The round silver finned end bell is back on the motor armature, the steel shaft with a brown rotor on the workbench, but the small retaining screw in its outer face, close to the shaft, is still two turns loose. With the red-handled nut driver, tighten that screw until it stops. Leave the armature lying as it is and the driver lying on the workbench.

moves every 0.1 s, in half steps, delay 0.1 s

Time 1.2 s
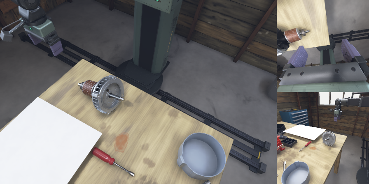C556 R423619377500600500415500553094e438570397

hold
B500502500
B500506499
B500512497
B500518496
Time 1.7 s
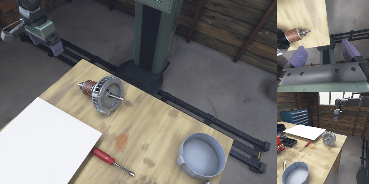C556 R424619376500600500415500553094e440570396

B500524496
B500529495
B499535493
B499540492
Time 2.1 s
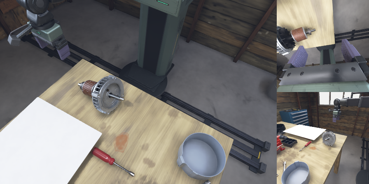C556 R433619371500600500416500555094e449570391

B500544491
B499549490
B497553489
B497557489
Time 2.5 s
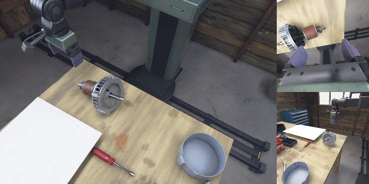C556 R446619364500600500418500557094e459570384

B498561488
B496564488
B495566487
B495568487
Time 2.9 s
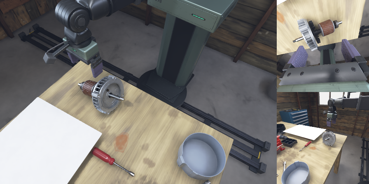C556 R467619352500600500420500560094e484570370

B493569486
B493570486
B492571486
B491571486
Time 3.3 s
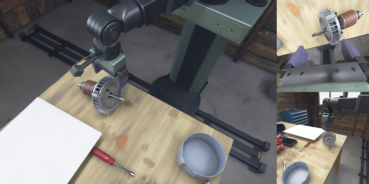C556 R489619339500600500423500564094e507570357

B491570486
B490569486
B489568487
B488567487
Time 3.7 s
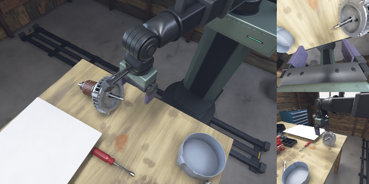C556 R511619328500600500426500567094e529570345

B489564487
B489560488
B488557489
B489554489
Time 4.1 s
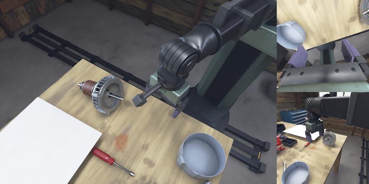C556 R531619317500600500428500570094e550570333

B490549490
B490544491
B490540492
B491536493
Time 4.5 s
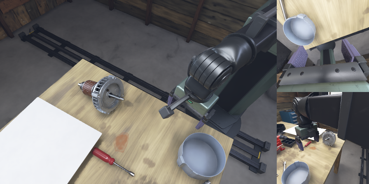C556 R546619309500600500430500572094e565570325

B493530494
B494524495
B495519496
B496514497
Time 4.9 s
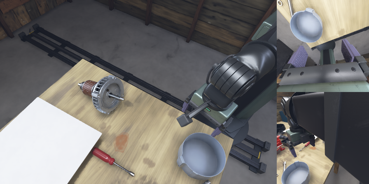C556 R554619305500600500432500573094e574570321

B498508498
hold
hold
hold
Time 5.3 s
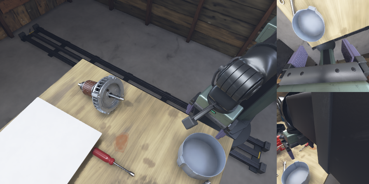C556 R555619304500600500432500573094e575570320

hold
R472500494500482500462
R444500490500462500500
R420500485500446500500
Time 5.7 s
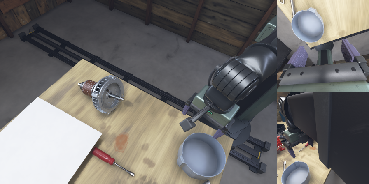C556 R549619303500600500422500563094e569570318

R404500481500434500500
R398500481500430500500
R398500481499430502500
R400500482499430502500
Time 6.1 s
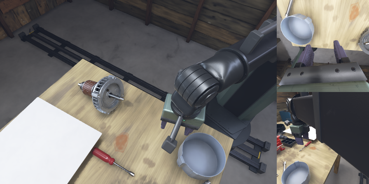C556 R530619300501600500402501521056e553570314

R401500480499430502500
R400500482499430502500
R402500483502430501500
R404500481502432501500
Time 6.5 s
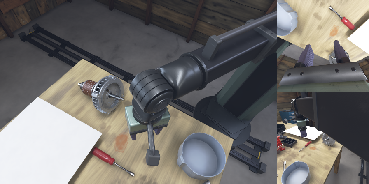C556 R505619295501600500408501461056e526570308

R404500481499432502500
R412500484497436501500
R422500486499444502500
R438500488499454502500
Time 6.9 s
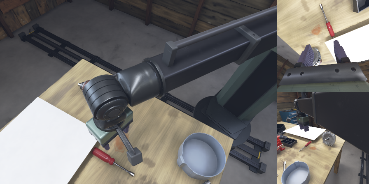C556 R486619291500600500437500422056e507570303

R454500491500466500500
R476500495500482500500
R493500497
hold
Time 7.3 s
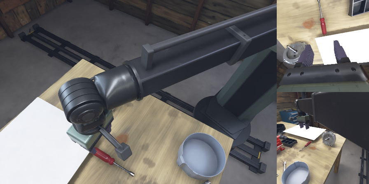C556 R479619290500600500451500413056e501570302

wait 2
R500506500e502506501
R500518500e502518501
R500532500e502530501
R500542500e502540501
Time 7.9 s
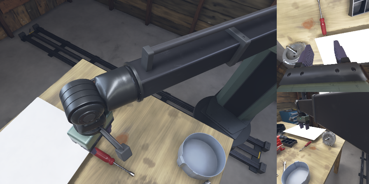C556 R479621290500600500451500413056e501572302

R500552500e500544500
R500556500e500544500
R500556500e501542498
R500558500e501542498
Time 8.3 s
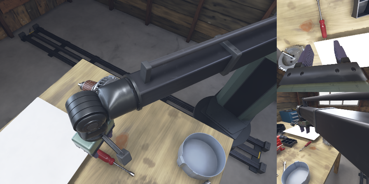C556 R479630290500600500451500413056e501581302

R500556500e501542498
R500556500e500542500
R500554500e500542500
R500556500e500542500
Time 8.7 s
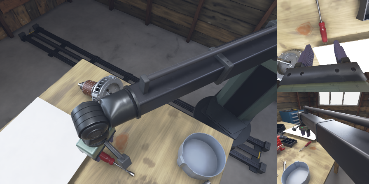C556 R479641290500600500451500413056e501594302

R500556500e500542500
R500556500e501542498
R500556500e501542498
R500552500e500542500
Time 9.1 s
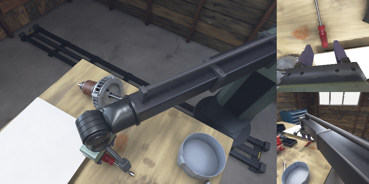C556 R479651290500600500451500413056e501604302

R500544500e500542500
R500530500e500530500
hold
hold
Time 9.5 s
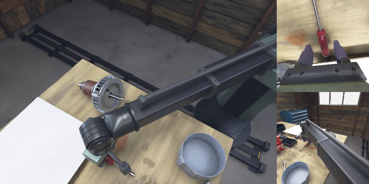C556 R479659290500600500451500413056e501610302

hold
hold
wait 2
R500502500
R500504500
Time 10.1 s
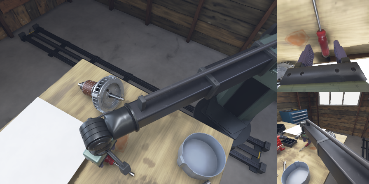C556 R479659290500600500451500413056e501610302

R500506500
R500506500
R500506500
R500508500
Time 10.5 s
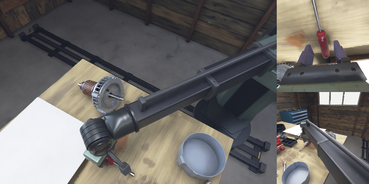C556 R479660290500600500451500413056e501612302

R500510500
R500510500
R500508500
R500508500
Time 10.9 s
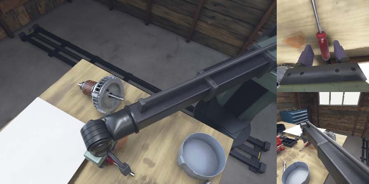C556 R479662290500600500451500413056e501614302

R500510500
R500510500
R500508500
R500508500
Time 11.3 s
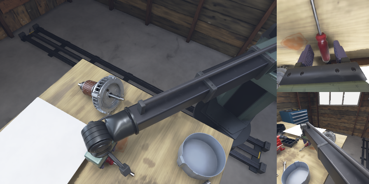C556 R479664290500600500451500413056e501616302

R500506500
R500506500
R500504500
hold
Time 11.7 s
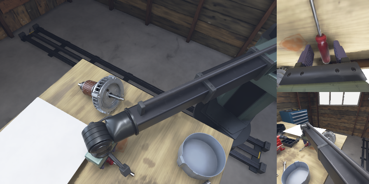C556 R479666290500600500451500413056e501617302

R500502500
hold
hold
hold
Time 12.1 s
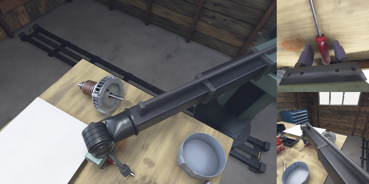C556 R479666290500600500451500413056e501617302

R500500500500500500460
R500500500500500500460
R500500500500500500460
hold
R500500500500500500460
R500500500500500500462
hold
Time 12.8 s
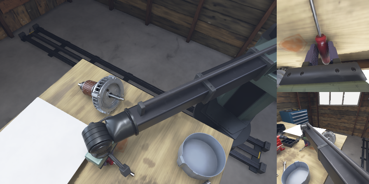C556 R479666290500600500451500413026e501617302

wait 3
R500498500
R500490500e501490498
R500476500e501476498
R500460500e501464498
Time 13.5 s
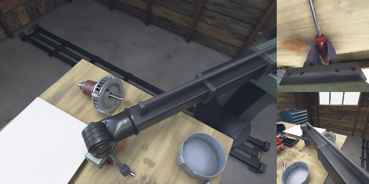C556 R479664290500600500451500413026e501615302

R500448500e501458498
R500442500e501456498
R500444500e501458498
R500442500e503458499
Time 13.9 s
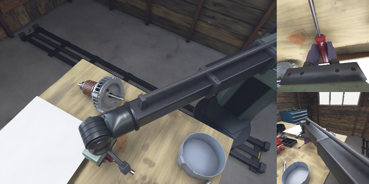C556 R479655290501600500451500413026e501605302

R500442500e503458499
R500442500e503458499
R500448500e503458499
R502460501501500503500e503462499
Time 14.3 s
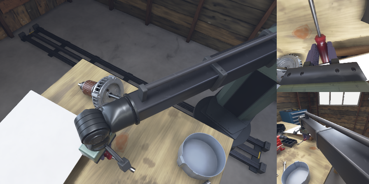C556 R479646290501600500451500413026e501597302

Re503482499
R500496500
hold
hold
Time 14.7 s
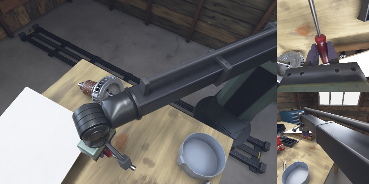C556 R479641290500600500451500413026e501592302

hold
B499504500
B496512500
B495518500
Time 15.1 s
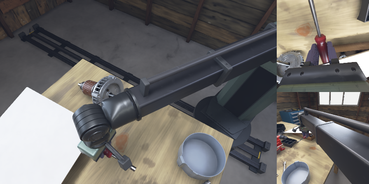C556 R480641289500600500451500413026e502592302

B496515500
hold
hold
hold
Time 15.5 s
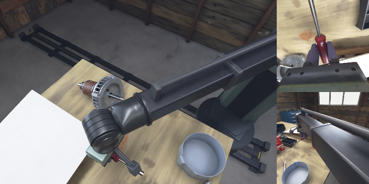C556 R485641287500600500451500413026e507592299

hold
hold
hold
R515498518500512500500
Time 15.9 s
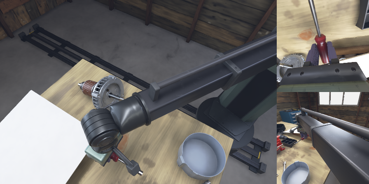C556 R485641287500600500451500413026e507592299

R530498539500528500500
R542498558499540502500
R549500569502548501500
R552500573502550501500
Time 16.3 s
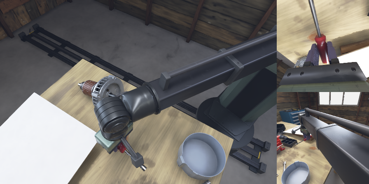C556 R493641299500600500428500431026e516592310

R553502571500550500500
R553502571501550498500
R552500573501552498500
R553500571500552500500
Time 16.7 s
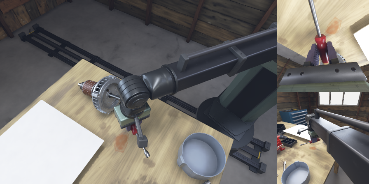C556 R505641315500600500407500464026e528592325

R554498573500552500500
R552498573500552500500
R552500573501552498500
R553500571501552498500
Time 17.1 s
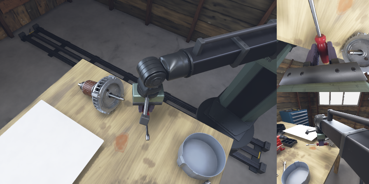C556 R517641331500600500400500505026e540592340

R551500570500552500500
R548500565500550500500
R542500558501544498500
R534500547503536499500
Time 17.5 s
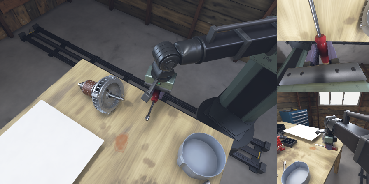C556 R528641346500600500409500542026e552592353

R523500534502526501500
R513500518500514500500
hold
hold
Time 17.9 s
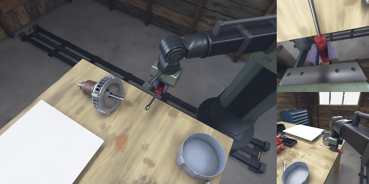C556 R531641350500600500415500553026e555592357

hold
R500502500
R500510500e500510500
R500522500e500524500
R500538500e500534500
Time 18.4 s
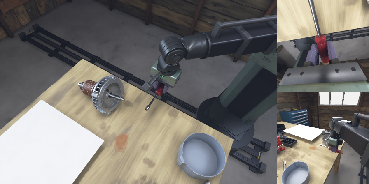C556 R531642350500600500415500553026e555593357

R500550500e500542500
R500556500e500544500
R500554500e500544500
R500556500e500542500
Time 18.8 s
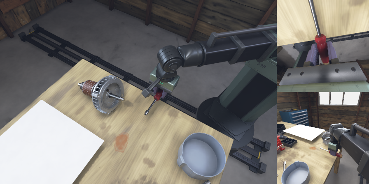C556 R531653350500600500415500553026e555604357

R500556500e500542500
R500554500e500542500
R500550500e500542500
R500540500e500540500
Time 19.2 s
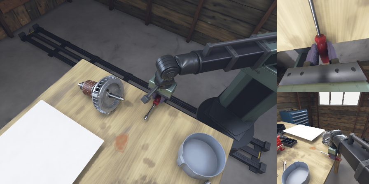C556 R531663350500600500415500553026e555614357

R500522500e500522500
hold
hold
hold
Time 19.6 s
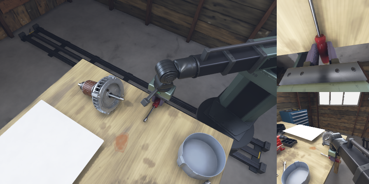C556 R531666351500600500415500553026e555617357

R500500500500500500524
hold
hold
hold
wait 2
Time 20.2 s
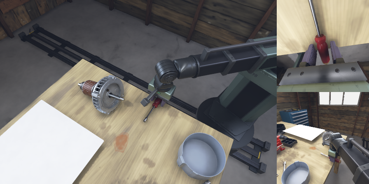C556 R531666351500600500415500553050e555617357

hold
R499500497489500507500
R496496494475500516500
R496488494460500526500
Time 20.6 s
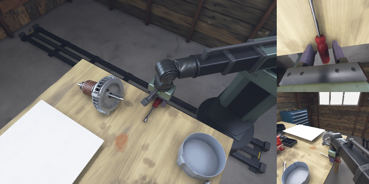C556 R531666350496600494415500553050e557617360

R496478492450500530500
R499464497446508529500
R500454500443516526500
R501452503446526514500
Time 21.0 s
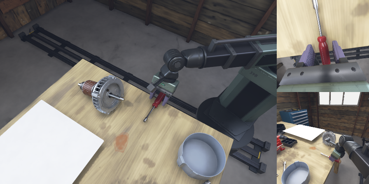C556 R530661349478590464416502555050e565617371

R502456505449536500500
R504458508450540492500
R505458508450540486500
R507460509450538479500
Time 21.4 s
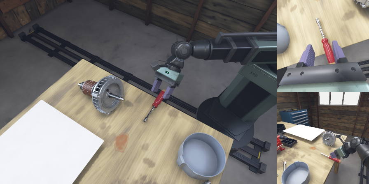C556 R531651350461568438435528571050e575617383

R507460511451536477500
R506460513450532475500
R508458514448530472500
R511456515448528472500
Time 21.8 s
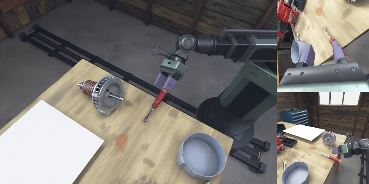C556 R532642353455551427463564567050e580617389

R513454518447524471500
R513452522447520471500
R515448527444518473500
R519442530444514477500
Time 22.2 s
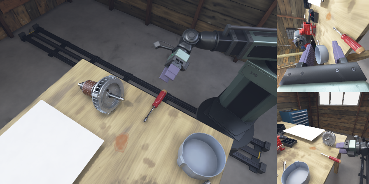C556 R534633357450533420488589544050e584617394

R522440534448508485500
R522444534457504495500
R519450530467502503500
R513468518480500503500
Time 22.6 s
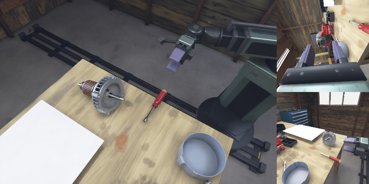C556 R539620365447506416502600506050e591617403

R506486507
R500496500497500501500
hold
hold
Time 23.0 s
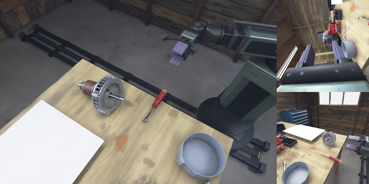C556 R540617366447500415501600500050e591617403

hold
R500502500
R500508500e500508500
R500518500e500518500
R500530500e500530500
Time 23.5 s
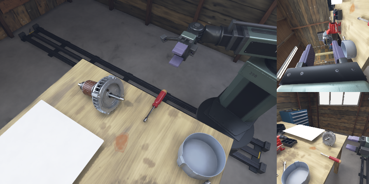C556 R541619366447500415500600500050e591619403

R500542500e500538500
R500550500e500542500
R500558500e500544500
R500552500e500542500
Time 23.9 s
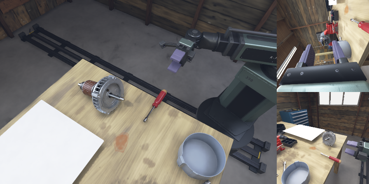C556 R541630366447502415501600501050e591629403

R500550500e500542500
R500548500e500542500
R500550500e500542500
R500550500e500542500
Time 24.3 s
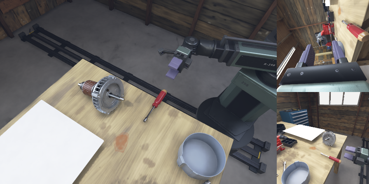C556 R541638366447502415501600501050e591636403

R500548500e500542500
R500550500e500542500
R500550500e500542500
R500550500e500542500
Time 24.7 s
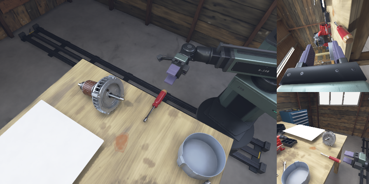C556 R541648366447502415501600501050e591646403

R500548500e500542500
R500546500e500542500
R500548500e500542500
R500546500e500542500
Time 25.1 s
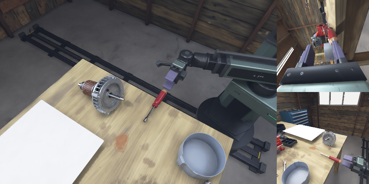C556 R541659366447502415501600501050e591659403

R500538500e500542500
R500526500e500530500
hold
hold
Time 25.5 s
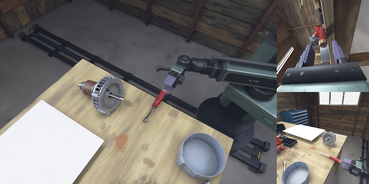C556 R541665366447500415500600500050e591665403

R496500492
R489500483
R485500477
R483500472
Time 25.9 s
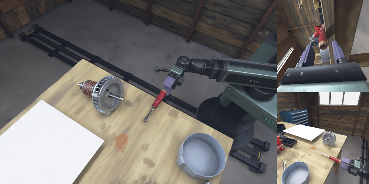C556 R539665364447500415500600500050e590665402

R481502470
R481502471501500503500
R485500477
R491500484
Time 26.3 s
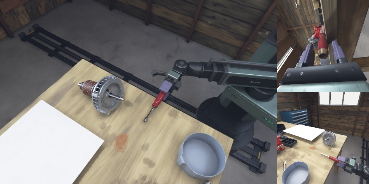C556 R534665357447500415499600501050e585665396

R496500492
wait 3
R500500500500500500460
R500500500500500500460
R500500500500500500460
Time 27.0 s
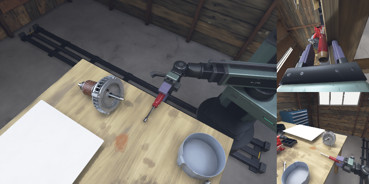C556 R534665356447500415499600501050e585665395

hold
R500500500500500500464
hold
hold
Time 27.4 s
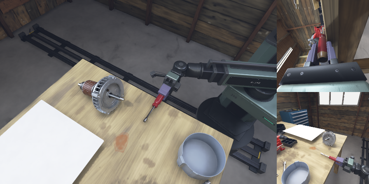C556 R534665356447500415499600501023e585665395

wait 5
R500498500
R500492500e500492500
R500480500e500480500
R500470500e500470500
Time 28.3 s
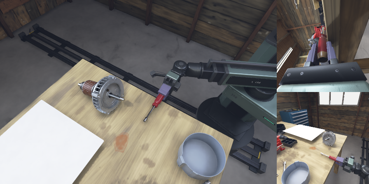C556 R534663356447500415499600501023e585663395

R500460500e500464500
R500452500e500458500
R500446500e500456500
R500444500e500458500
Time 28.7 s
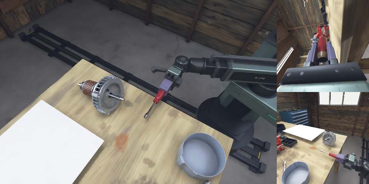C556 R534653356447499415499600500023e585654395

R500446500501500498500e500458500
R500452500e500458500
R500450500e500458500
R500450500e500458500
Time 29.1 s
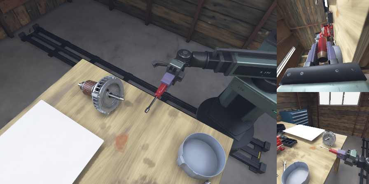C556 R534643356447498415499600499023e585644395

R500450500e500458500
R500452500e500458500
R500452500e500458500
R500448500e500458500
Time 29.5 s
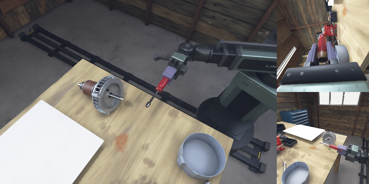C556 R534633356447498415499600499023e585634395

R500450500e500458500
R500450500e500458500
R500452500e500458500
R500450500e500458500
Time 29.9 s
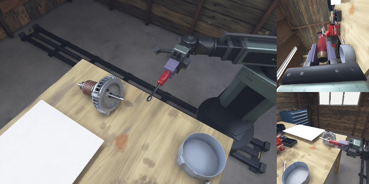C556 R534624356447498415499600499023e585626395

R500450500e500458500
R500452500e500458500
R500452500e500458500
R500456500e500458500
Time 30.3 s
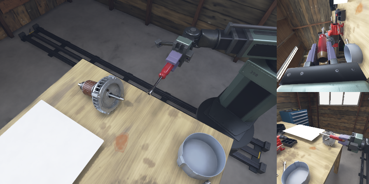C556 R534614356447498415499600499023e585616395

R500464500e500458500
R500474500e500470500
R500486500e500486500
hold
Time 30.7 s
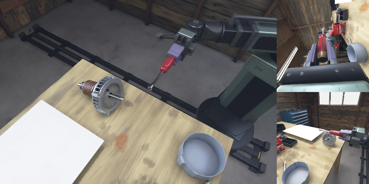C556 R534607356447500415500600500023e585608395

hold
R507496494499512504500
R511492487500526506500
R503490480499538508500
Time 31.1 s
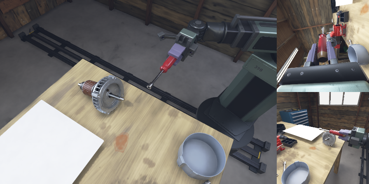C556 R535607354439498421497600500023e590607392

R487490472499544508500
R475494463500548504500
R471500457501548503500
R481506453504548500500
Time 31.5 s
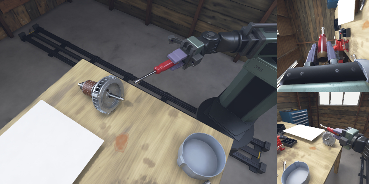C556 R530605346416496447494600502023e596607377

R495512451506548496500
R510518455508546490500
R520526463509546486500
R526528471512544485500
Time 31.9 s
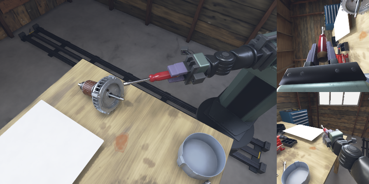C556 R531609337402504480502600509023e602607357

R521532474513542483500
R500534470514542480500
R478534462514542480500
R467534458513542477500
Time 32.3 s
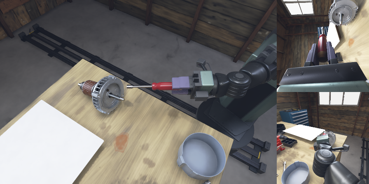C556 R532616331403518513520597516023e600607338

R463532456513540477500
R463526461512536479500
R463522467511532481500
R469516474510526485500
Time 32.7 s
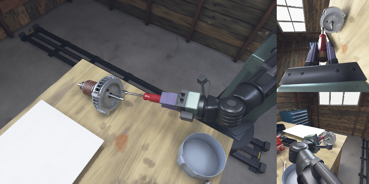C556 R524622322414530542540590516023e585607318

R475510480507520488500
R487506489
R495502496501502498500
hold
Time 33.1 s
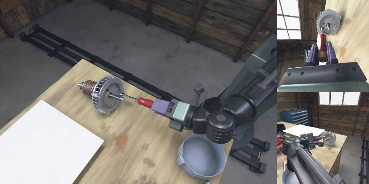C556 R521624320420534550546587515023e579607311

hold
R497498501519492488500
R497500503541484475500
R494500504556476463500
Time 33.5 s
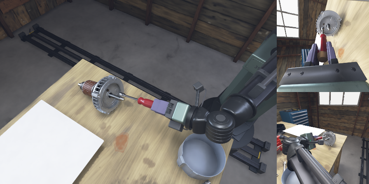C556 R520624320421534551553579531023e578607311

R494502504568470455500
R494502504573468453500
R494502504573468453500
R493502506573468453500
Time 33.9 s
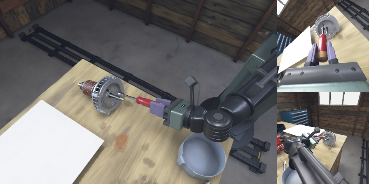C556 R519624321420534550560535572023e577607312

R493502506573468453500
R494502504573468453500
R494502504573470453500
R494502504567472457500
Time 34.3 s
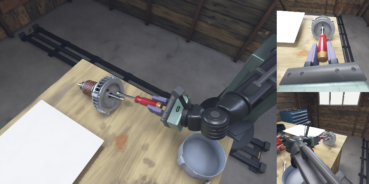C556 R517624322421535550536461585023e575607313

R495500502559474462500
R496500500548478469500
R497500501536484477500
R499500502519490488500
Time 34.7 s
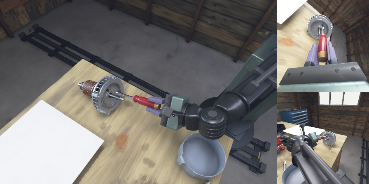C556 R516625322421536550509426567023e574607313

hold
R500500500500500500500
hold
R497500501
R491502507498500499500
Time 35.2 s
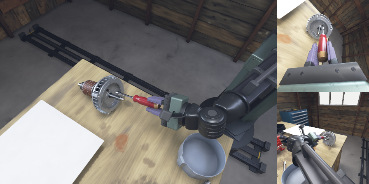C556 R516625323421536550507424565023e575607313

R482504513496502499500
R477506515496502499500
R475506516494502498500
R477504515
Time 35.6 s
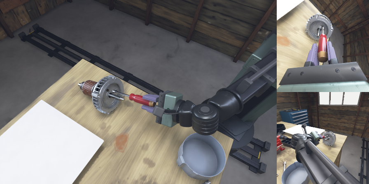C556 R511626326422539550507426567023e570607316

R480504514496500500500
R483502511
R489502507498502499500
R494502504
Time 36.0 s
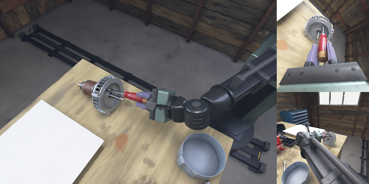C556 R508627328422540549507428569023e567607318

R494500504
hold
R497500501
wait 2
R497502501495502502500
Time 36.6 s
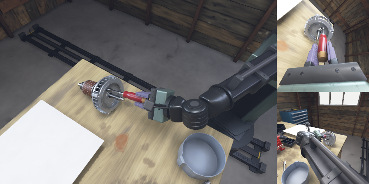C556 R507627328423540550507428569023e565607318

R497502501489504507500
R497502501485506507500
R497504501481508510500
R497504501479510511500
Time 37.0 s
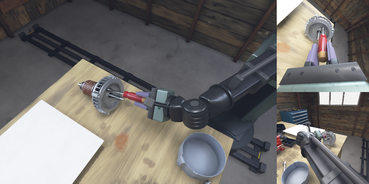C556 R507627328423540549514435575023e566607318

R497504501476512512500
R497504501471514515500
R497506501470516517500
R497504501470516517500
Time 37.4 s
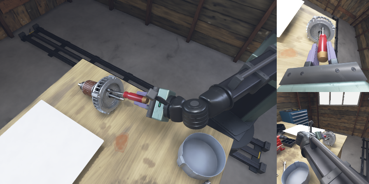C556 R507627328423541549528453584023e565607318

R497504501470516517500
R497504501470516517500
R497504501470516517500
R497504503468516518500
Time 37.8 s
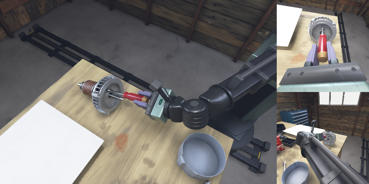C556 R507627328423541549543477587023e565607318

R497504501470516517500
R500502500482510508500
hold
R502502501498500499500
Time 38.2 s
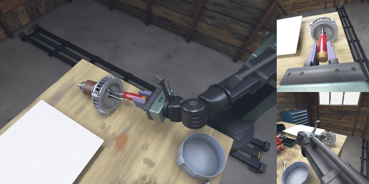C556 R507627328423541549552496585023e565607318

hold
hold
R500502500479512511500
R500502500459524525500
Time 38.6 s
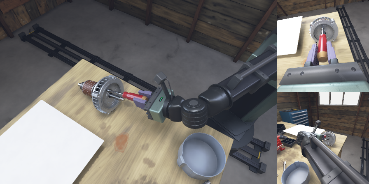C556 R507627329423541549553500585023e565607319

R499502502442532536500
R499502502428538544500
R499502502424542549500
R500502500422542548500
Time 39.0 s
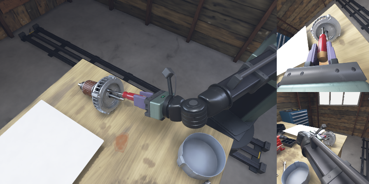C556 R507627329423541549564546562023e565607319

R500502500422542548500
R500500500422542548500
R500500500422542548500
R500500500422542548500
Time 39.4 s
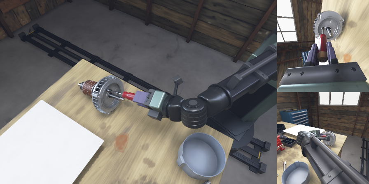C556 R506628329423542549548588501023e565607319

R500500500422542548500
R500500500422542548500
R500500500424542549500
R500500500424542549500
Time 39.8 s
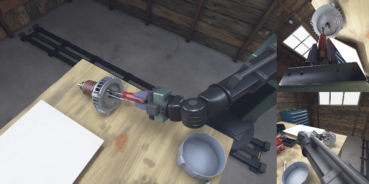C556 R506628329423542549505579439023e565607319

R500500500424542549500
R500500500422542548500
R500500500422542548500
R500500500424542549500
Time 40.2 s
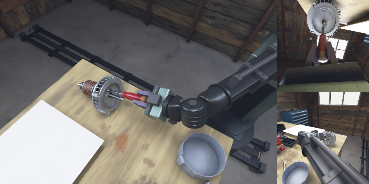C556 R506628329423542549454517413023e565607319

R500500500424542549500
R500500500422542548500
R500500500422542548500
R500500500422542548500
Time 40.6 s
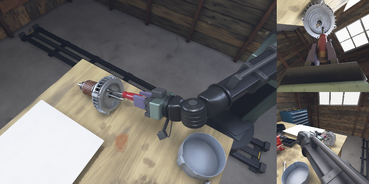C556 R506628329423542549436449442023e565607319

R501500498424542549500
R500500500427540547500
R500500500438534539500
R500500500455524530500
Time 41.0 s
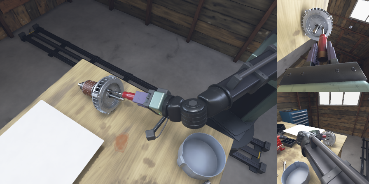C556 R506628329423542549453412502023e565607319

R500500500475514516500
hold
hold
hold
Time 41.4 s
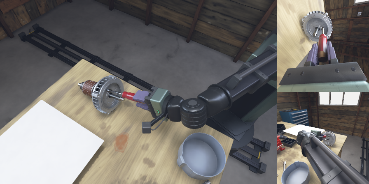C556 R506628329423542549464409520023e565607319

hold
R505498498503498499500
R508498495508496496500
R508496495513494494500
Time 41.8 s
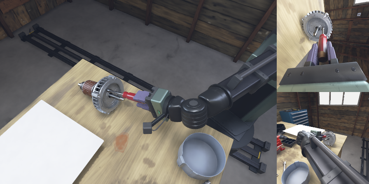C556 R507627328423541549463409518023e565607318

R507498494519490490500
R505498498530484481500
R503498499544478474500
R500498500559470462500
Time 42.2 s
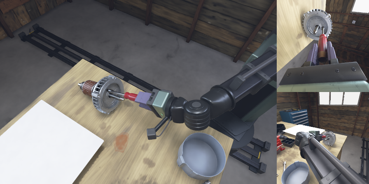C556 R508627327423540549449414491023e567607318

R500500500573462455500
R500500500576460451500
R500498500578460450500
R500498500578458450500
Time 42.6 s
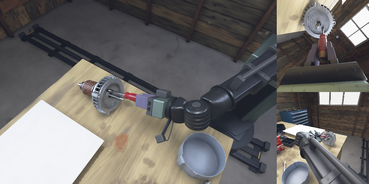C556 R508627327423541549436452440023e567607318

R500498500578458452500
R500498500578460452500
R500500500578460450500
R502500501578460450500
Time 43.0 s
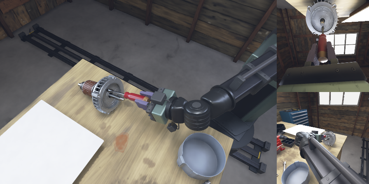C556 R508627327423540549460529413023e567607317

R501500503578458450500
R499500502578458450500
R500498500578460450500
R500498500578460452500
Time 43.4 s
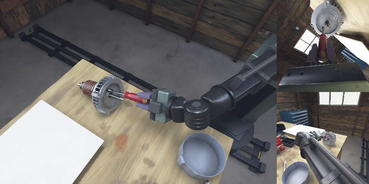C556 R508627328423540549507582444023e567607318

R500500500578460450500
R500500500578460450500
R500500500578460450500
R500498500578460450500
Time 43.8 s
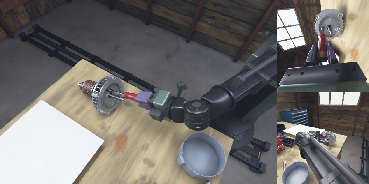C556 R508627328423540549549587507023e567607318

R500498500578460450500
R500500500578460450500
R500500500578460450500
R500500500578460450500
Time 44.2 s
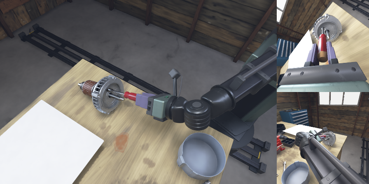C556 R508627328422539549563540567023e567607318

R500498500578460450500
R500498500578460450500
R500500500578462450500
R500500500578462450500
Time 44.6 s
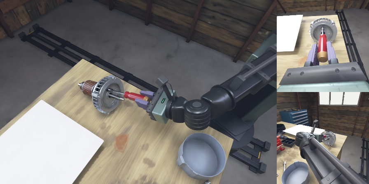C556 R508626328422539549540470587023e567607318

R500500500576462451500
R497500501562468459500
R495500502545476470500
R494502504525488484500
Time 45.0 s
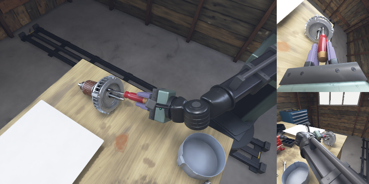C556 R508627328422540549503425566023e566607318

R494502504506498496500
R495502502495502502500
R497502501490504505500
R497504501485506507500
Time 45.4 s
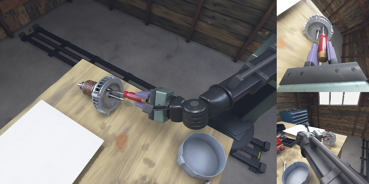C556 R507627328423540549503424565023e565607318

R497504501481508510500
R497504501476512512500
R497504501474514514500
R497504501473514515500
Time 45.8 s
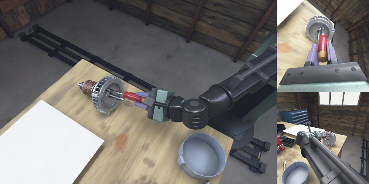C556 R507627328423541549516438577023e565607318

R497504501471514515500
R497504501470516517500
R497504501468516518500
R497504503468516518500
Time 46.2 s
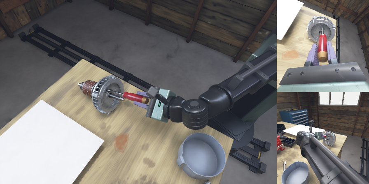C556 R507627328423541549530456584023e565607318

R497504501470516519500
R500502500470518517500
R500502500471516515500
R502502501481510510500
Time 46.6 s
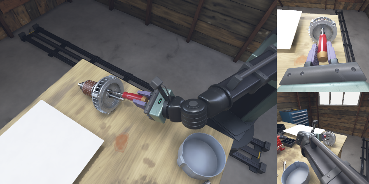C556 R506627328423541549545481587023e565607318

hold
hold
hold
R500502500479510511500
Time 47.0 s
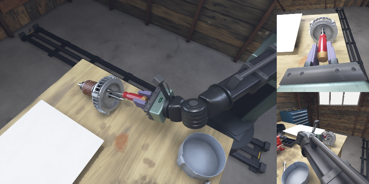C556 R507627328423541549548487587023e565607318

R499502502456524526500
R499502502439534537500
R497502501427540545500
R499502502422542548500
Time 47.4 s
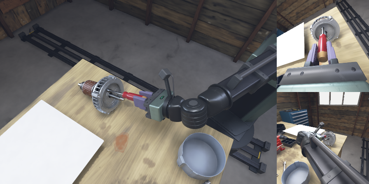C556 R507627329423542549562530572023e565607318

R499502502422542550500
R500502500422542550500
R500502500422544550500
R500502500422544550500
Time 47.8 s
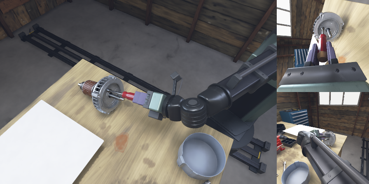C556 R506628329423542549555582516023e565607319

R502502501422544550500
R502502501422544550500
R500502500422544550500
R500502500422544550500
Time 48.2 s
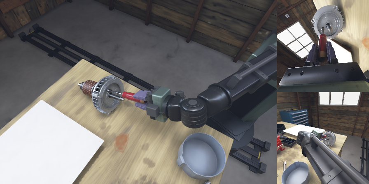C556 R506628329423542549508581443023e565607319

R500502500422544550500
R500502500422544550500
R500502500422544550500
R500502500422544550500
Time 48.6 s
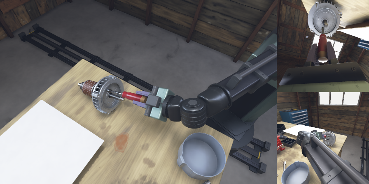C556 R506628329423542549460528413023e565607319

R500502500422542550500
R501502498422542550500
R501502498422542550500
R500502500422544550500
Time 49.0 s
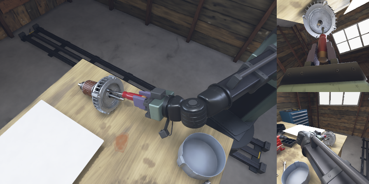C556 R506628329423542549436458435023e565607319

R500502500422542550500
R500500500422542550500
R500500500425542547500
R500500500438534539500
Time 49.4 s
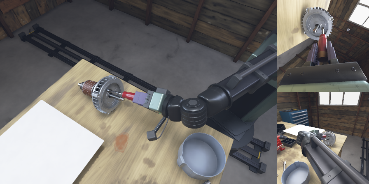C556 R506628329423542549450414496023e565607319

R500500500455524530500
R500500500475514516500
hold
hold
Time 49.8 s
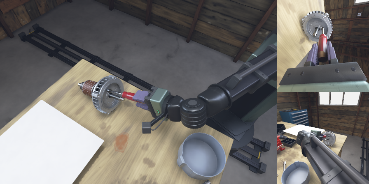C556 R506628329423542549463409520023e564607318

R500500500499500502500
hold
hold
R505498498504498500500
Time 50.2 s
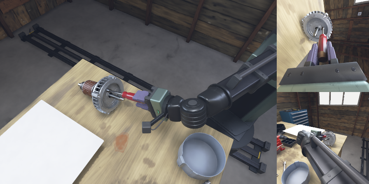C556 R506628329423542549464409521023e565607319

R508498495508496496500
R508498495514494492500
R507498494521490489500
R505498498533482480500
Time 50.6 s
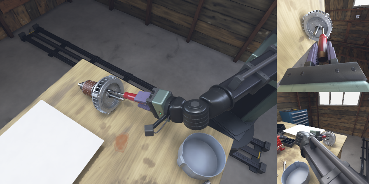C556 R508627327423541549458410509023e566607317

R503500499545476472500
R500500500561468463500
R500498500573462455500
R500498500578460452500
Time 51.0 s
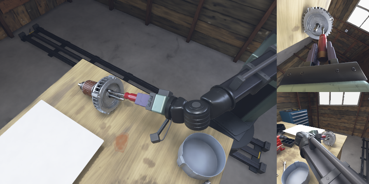C556 R508627327423541549438433459023e566607318

R500500500578460452500
R500500500578460452500
R500498500578458450500
R500498500578458450500
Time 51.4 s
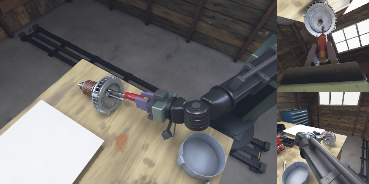C556 R508627327423540549445496417023e567607317

R499498502578460450500
R499498502578460450500
R502500501576460450500
R502500501576460450500
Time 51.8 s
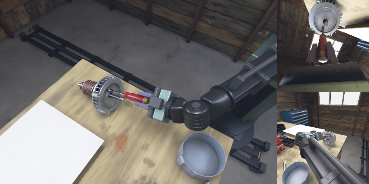C556 R508627328423540549477555420023e566607318

R500498500578458450500
R500498500578458450500
R500498500578460450500
R500498500578460450500
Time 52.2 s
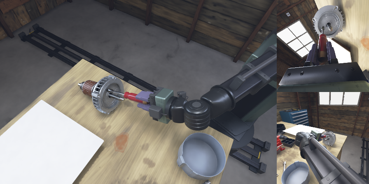C556 R508627328422540549531592475023e567607318

R500498500578460450500
R500498500578460450500
R500500500578460450500
R500500500576460450500
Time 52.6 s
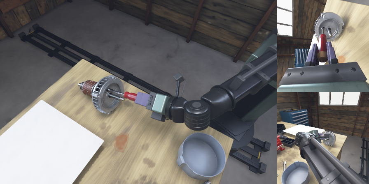C556 R508627328422539549559573534023e567607318

R500498500578462450500
R500498500578460450500
R500500500578460450500
R500500500578460450500
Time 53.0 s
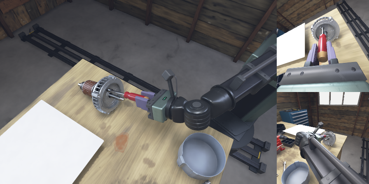C556 R508626328422539549555504584023e567607318

R500500500578460450500
R500500500578460450500
R500500500575462453500
R497500501562470461500
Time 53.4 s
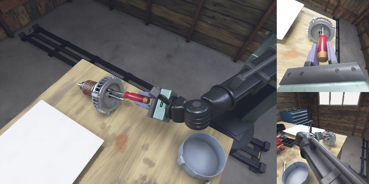C556 R508627328422540549517439577023e567607318

R495500502545478472500
R492502504523488485500
R494502504503498497500
R497502503495504502500
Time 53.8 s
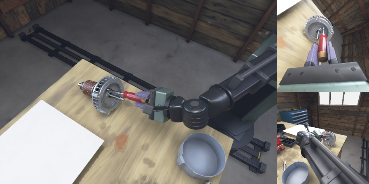C556 R507627328423540549501423564023e565607318

R497504503490506505500
R499504502485508507500
R499504502481510510500
R497504501479512511500
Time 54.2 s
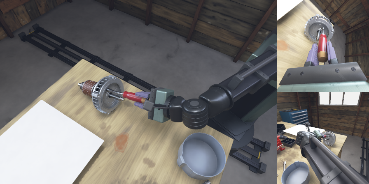C556 R507627328423541549507429570023e565607318

R497506503474514512500
R497506503471514515500
R497506501471514515500
R496506500470516517500
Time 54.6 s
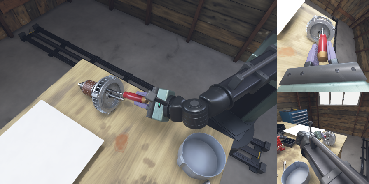C556 R507627328423541549522446581023e565607318

R496506500468516518500
R500502500470516519500
R501502498470516517500
R501502498470516519500
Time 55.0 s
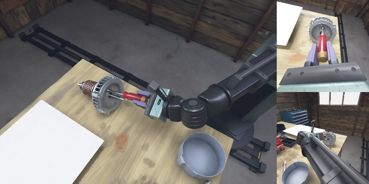C556 R506627328423542549541472587023e565607318

R502502501473514515500
R502502501484508509500
hold
hold
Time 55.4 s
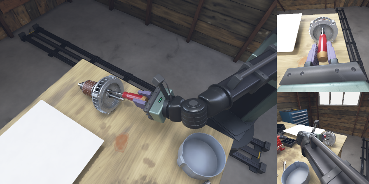C556 R507627328423542549548488587023e565607318

hold
R500502500486508508500
R498502499470516519500
R497502501455524528500
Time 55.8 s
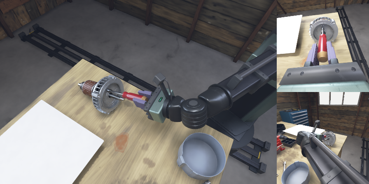C556 R506627328423542549554501584023e565607318

R497502501447528534500
R499502502444530535500
R500502500445530533500
R500502500455524528500
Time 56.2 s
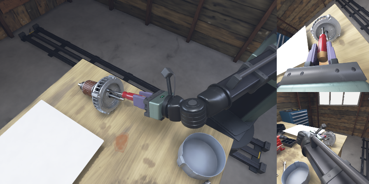C556 R506628329423542549564548560023e564607319

R500502500464518521500
R500502500472514517500
R500502500475514516500
R500502500475514514500
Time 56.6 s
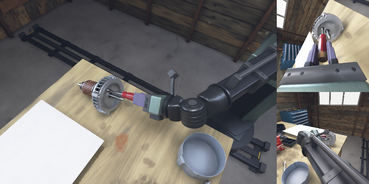C556 R506628329423542549562567540023e564607319

R500502500475512514500
R501502498475512514500
R501502498475512514500
R501502498476512512500
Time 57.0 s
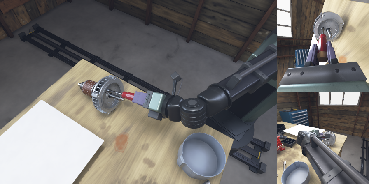C556 R506628329423542549556581518023e564607319

R499502497476512512500
R499502497475512514500
R501504498475512514500
R500504500475512514500
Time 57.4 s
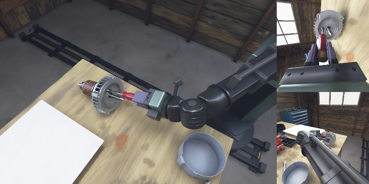C556 R506628329424542549547588497023e564607318

R501504498475512514500
R501504498474512514500
R501504498474512514500
R499504497474512514500
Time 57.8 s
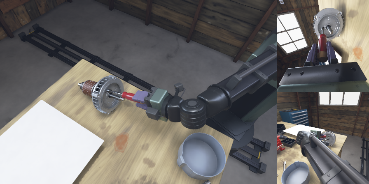C556 R506628328424542549535591477023e564607318

R499504497474512514500
R499506497474512514500
R501506498474512514500
R501506498474512514500
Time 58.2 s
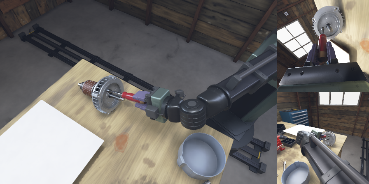C556 R506628328424542550521588458023e564607318

R501506498472512513500
R499506497472512513500
R499506497474512514500
R499506497479508509500
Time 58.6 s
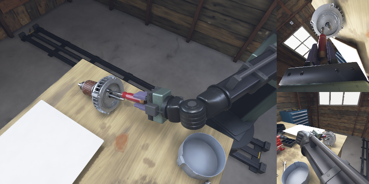C556 R506628328424542550506581441023e564607318

R501506498485504505500
R501506498488502504500
R501506498488504504500
R501506498486504503500
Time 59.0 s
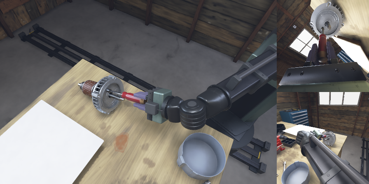C556 R506628328424542550500577436023e564607318

R499506497488502504500
R499506497488502504500
R501506498488504504500
R501506498486504503500
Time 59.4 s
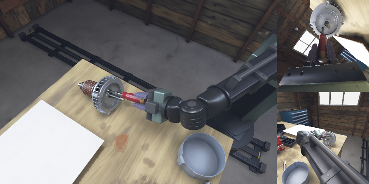C556 R506628328424542550495573431023e564607318

R501506498485502505500
R499506497486502503500
R499506497488502504500
R499506497488504504500
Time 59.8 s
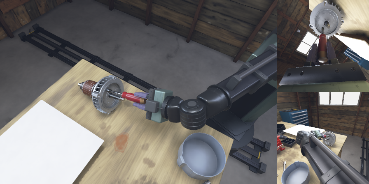C556 R506628328424542550490568427023e564607318

R501506498488502504500
R501506498486502503500
R499506497485502505500
R499506497488504504500
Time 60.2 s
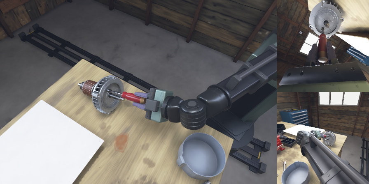C556 R506628328424542550485563424023e564607318

R501506498485504505500
R501506498479506509500
R501506498476508512500
R499506497479508509500
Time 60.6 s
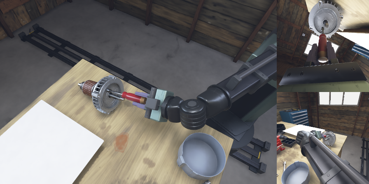C556 R506628328424542550477555419023e564607318

R499506497485506507500
R500500500500500500500
hold
hold
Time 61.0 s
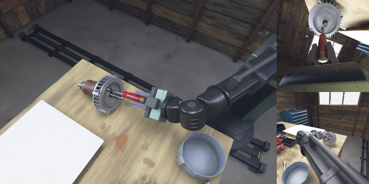C556 R506627329425542552473552419023e564607317

hold
hold
R498504495490500505500
R495506490482504508500
hold
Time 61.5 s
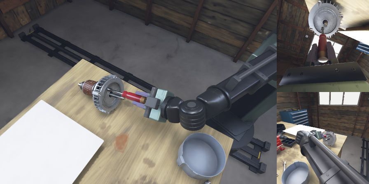C556 R506627328425542551472550418023e563607317

R498506495491500501500
hold
hold
R500506496483502506500
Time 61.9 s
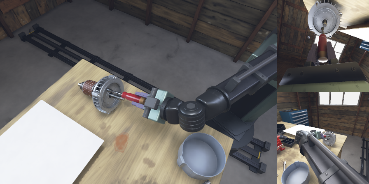C556 R506627328426542552468546417023e563607316

R499506497476506512500
R499506497481504510500
R500506496488500504500
R498506495
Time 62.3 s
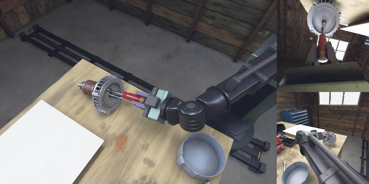C556 R506627328426542552462537415023e563607316

hold
R500506496494496500500
R499504497504490495500
R501502498512484490500
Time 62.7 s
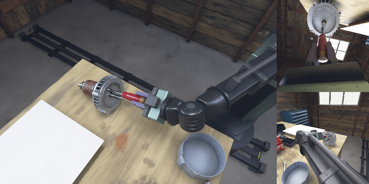C556 R506628328426542552464540416023e563607316

R501500498517484489500
R502498501517486489500
R503498499511490493500
R504498495504494500500
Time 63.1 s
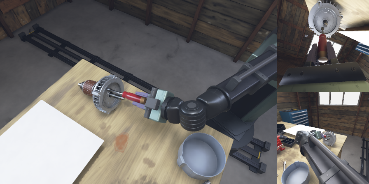C556 R506627328425541551475554420023e564607317

R507498492502496501500
R509498493
R510496495502498501500
R509496493504498501500
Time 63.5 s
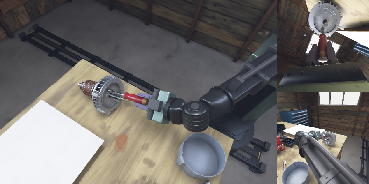C556 R508627327424541550476555420023e566607316

hold
R503500499
hold
hold
R510498495513492494500
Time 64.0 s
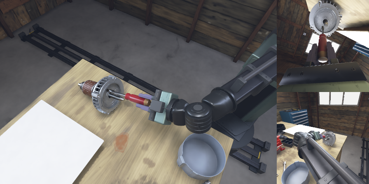C556 R509627326423540550477556420023e567607316

R522494491526484486500
R528492489532484484500
R524494488532486484500
R522494487532486484500
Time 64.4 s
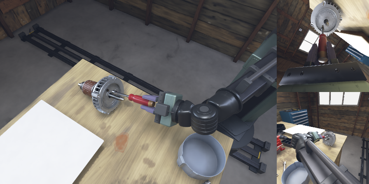C556 R514626324422538550491572431023e572607314

R522492487533486485500
R525492486533486485500
R524494488531486486500
R523492500522480493500
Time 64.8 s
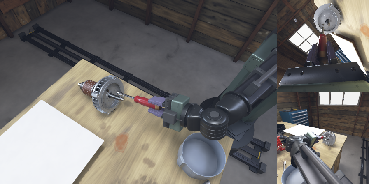C556 R519624321421535550507587451023e578607312

R526490512513470499500
R531486520514460503500
R533480525516452508500
R531472526521450512500
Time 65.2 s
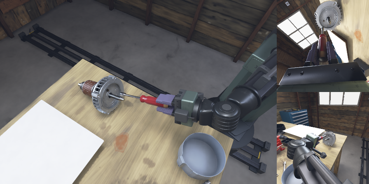C556 R525622324410530533518593467023e590607326

R527470525525454514500
R521468523529456515500
R518466522532458518500
R514466520535462520500
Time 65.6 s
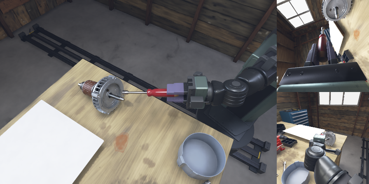C556 R530616328402518507517598489023e598607339

R510470519537464520500
R504474517537466520500
R501478515539468521500
R498484512542470520500
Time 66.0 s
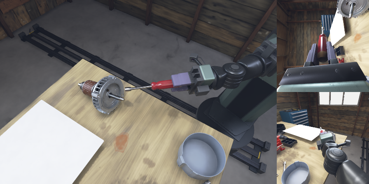C556 R532609333402504479499597524023e602607355

R495490513542472520500
R495496513542474518500
R497504514545474517500
R498512512546474515500
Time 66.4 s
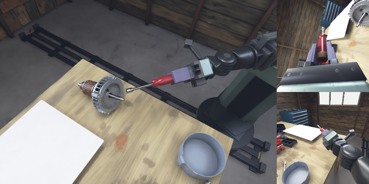C556 R531607335408500461479585549023e600607362

R496520511544474512500
R493526508545474510500
R489532507546474509500
R488538504547474507500
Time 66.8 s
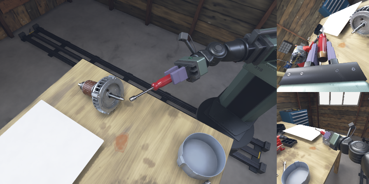C556 R531611337418508444459560569023e595607370

R487542501547472507500
R484546498545470504500
R481548495544470502500
R479552492545468500500
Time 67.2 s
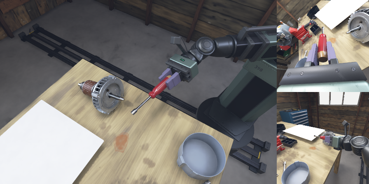C556 R527621337432529432438528574023e583607374

R478552492543468499500
R476548489539470498500
R480544486535472498500
R483534487527476497500
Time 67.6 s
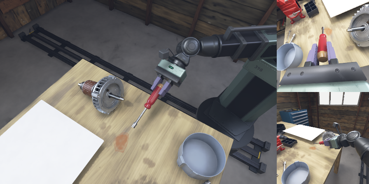C556 R522632335449551431422506562023e570607372

R486524491518482496500
R493514495511492498500
R499504497
R500498500500500500500
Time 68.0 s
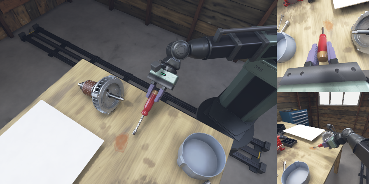C556 R520637333458561433416500553023e565607370

R500498500
R500500500500500500508
R500510500506500496500
R500520500514500492500
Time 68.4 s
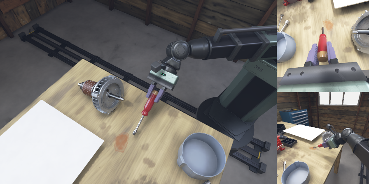C556 R520637333458562433415500553023e565607370

R502528501519500488500
R503534503523500485500
R502534505525500484500
R504534506528500483500
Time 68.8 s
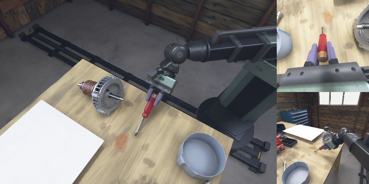C556 R520643334464574443415500553023e562607366

R504532506528500483500
R505530508528500483500
R507528511528500483500
R507526511528500483500
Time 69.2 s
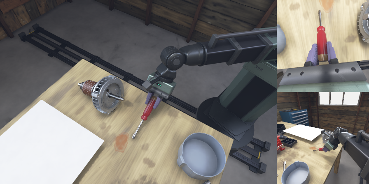C556 R521650335475588460415500553023e558607361

R507522511526500482500
R508518514526500482500
R508514514528498483500
R508512514527500485500
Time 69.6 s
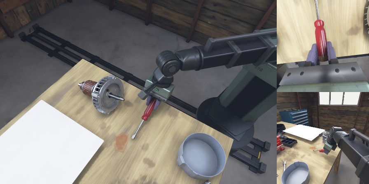C556 R523654338486597478415500553023e553607355

R508508512525500486500
R508506512523500485500
R507504511518500487500
R505502508514500492500
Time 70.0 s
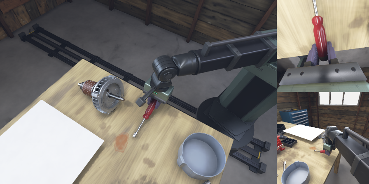C556 R525656341497600495415500553023e550607351

R503500503508500495500
hold
hold
hold
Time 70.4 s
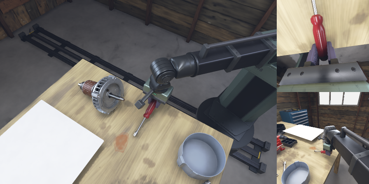C556 R525656342500600500415500553023e549607350

R500504500
R500518500e500518500
R500534500e500534500
R500544500e500542500
R500544500e499544497
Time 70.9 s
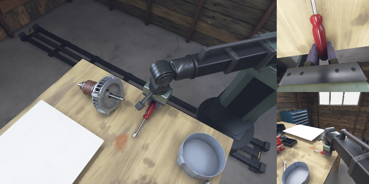C556 R525661342500600499415500553023e549614350

R500534500e501536498
R500518500e500518500
hold
hold
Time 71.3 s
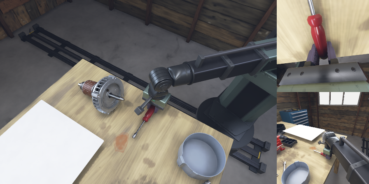C556 R525667342500600499415500553023e549618350

R500498500500500500538
R500500500
hold
hold
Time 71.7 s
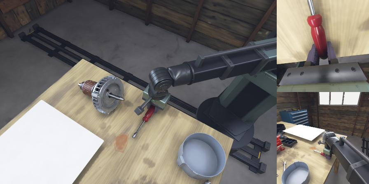C556 R525667342500600499415500553026e549618350

hold
hold
hold
hold
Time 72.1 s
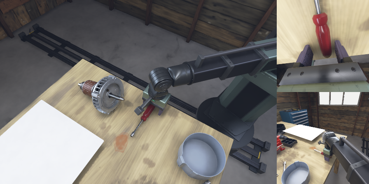C556 R525667342500600499415500553061e549618350

R500498500
R500488500e500488500
R500474500e500474500
R500460500e500464500
R500448500e500458500
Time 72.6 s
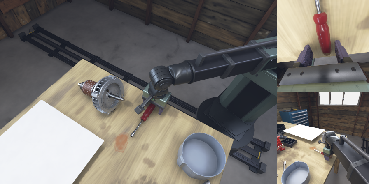C556 R525663342500600499415500553061e549613350

R500442500e500456500
R500444500e500458500
R500444500e500458500
R500444500e500458500
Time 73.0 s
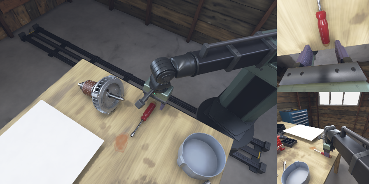C556 R525653342500600499415500553061e549603350

R500444500e500458500
R500444500e500458500
R500450500e501458498
R500464500e501464498
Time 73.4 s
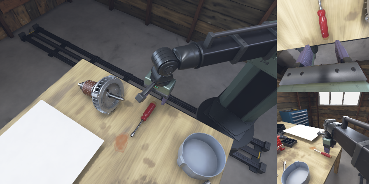C556 R525643342500600499415500553061e549593350

R500482500e500482500
hold
hold
hold
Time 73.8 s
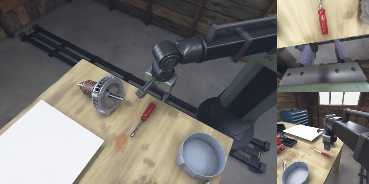C556 R525639342500600499415500553061e549591350

hold
hold
hold
hold
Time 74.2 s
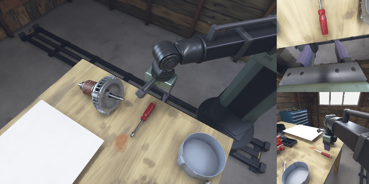C556 R525639342500600499415500553061e549591350

hold
hold
hold
hold
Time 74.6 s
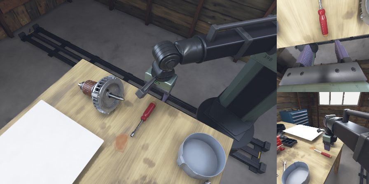C556 R525639342500600499415500553061e549591350

hold
hold
hold
hold
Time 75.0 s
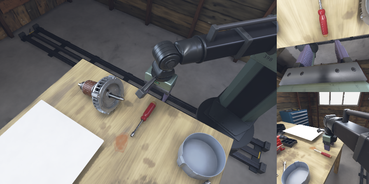C556 R525639342500600499415500553061e549591350

done
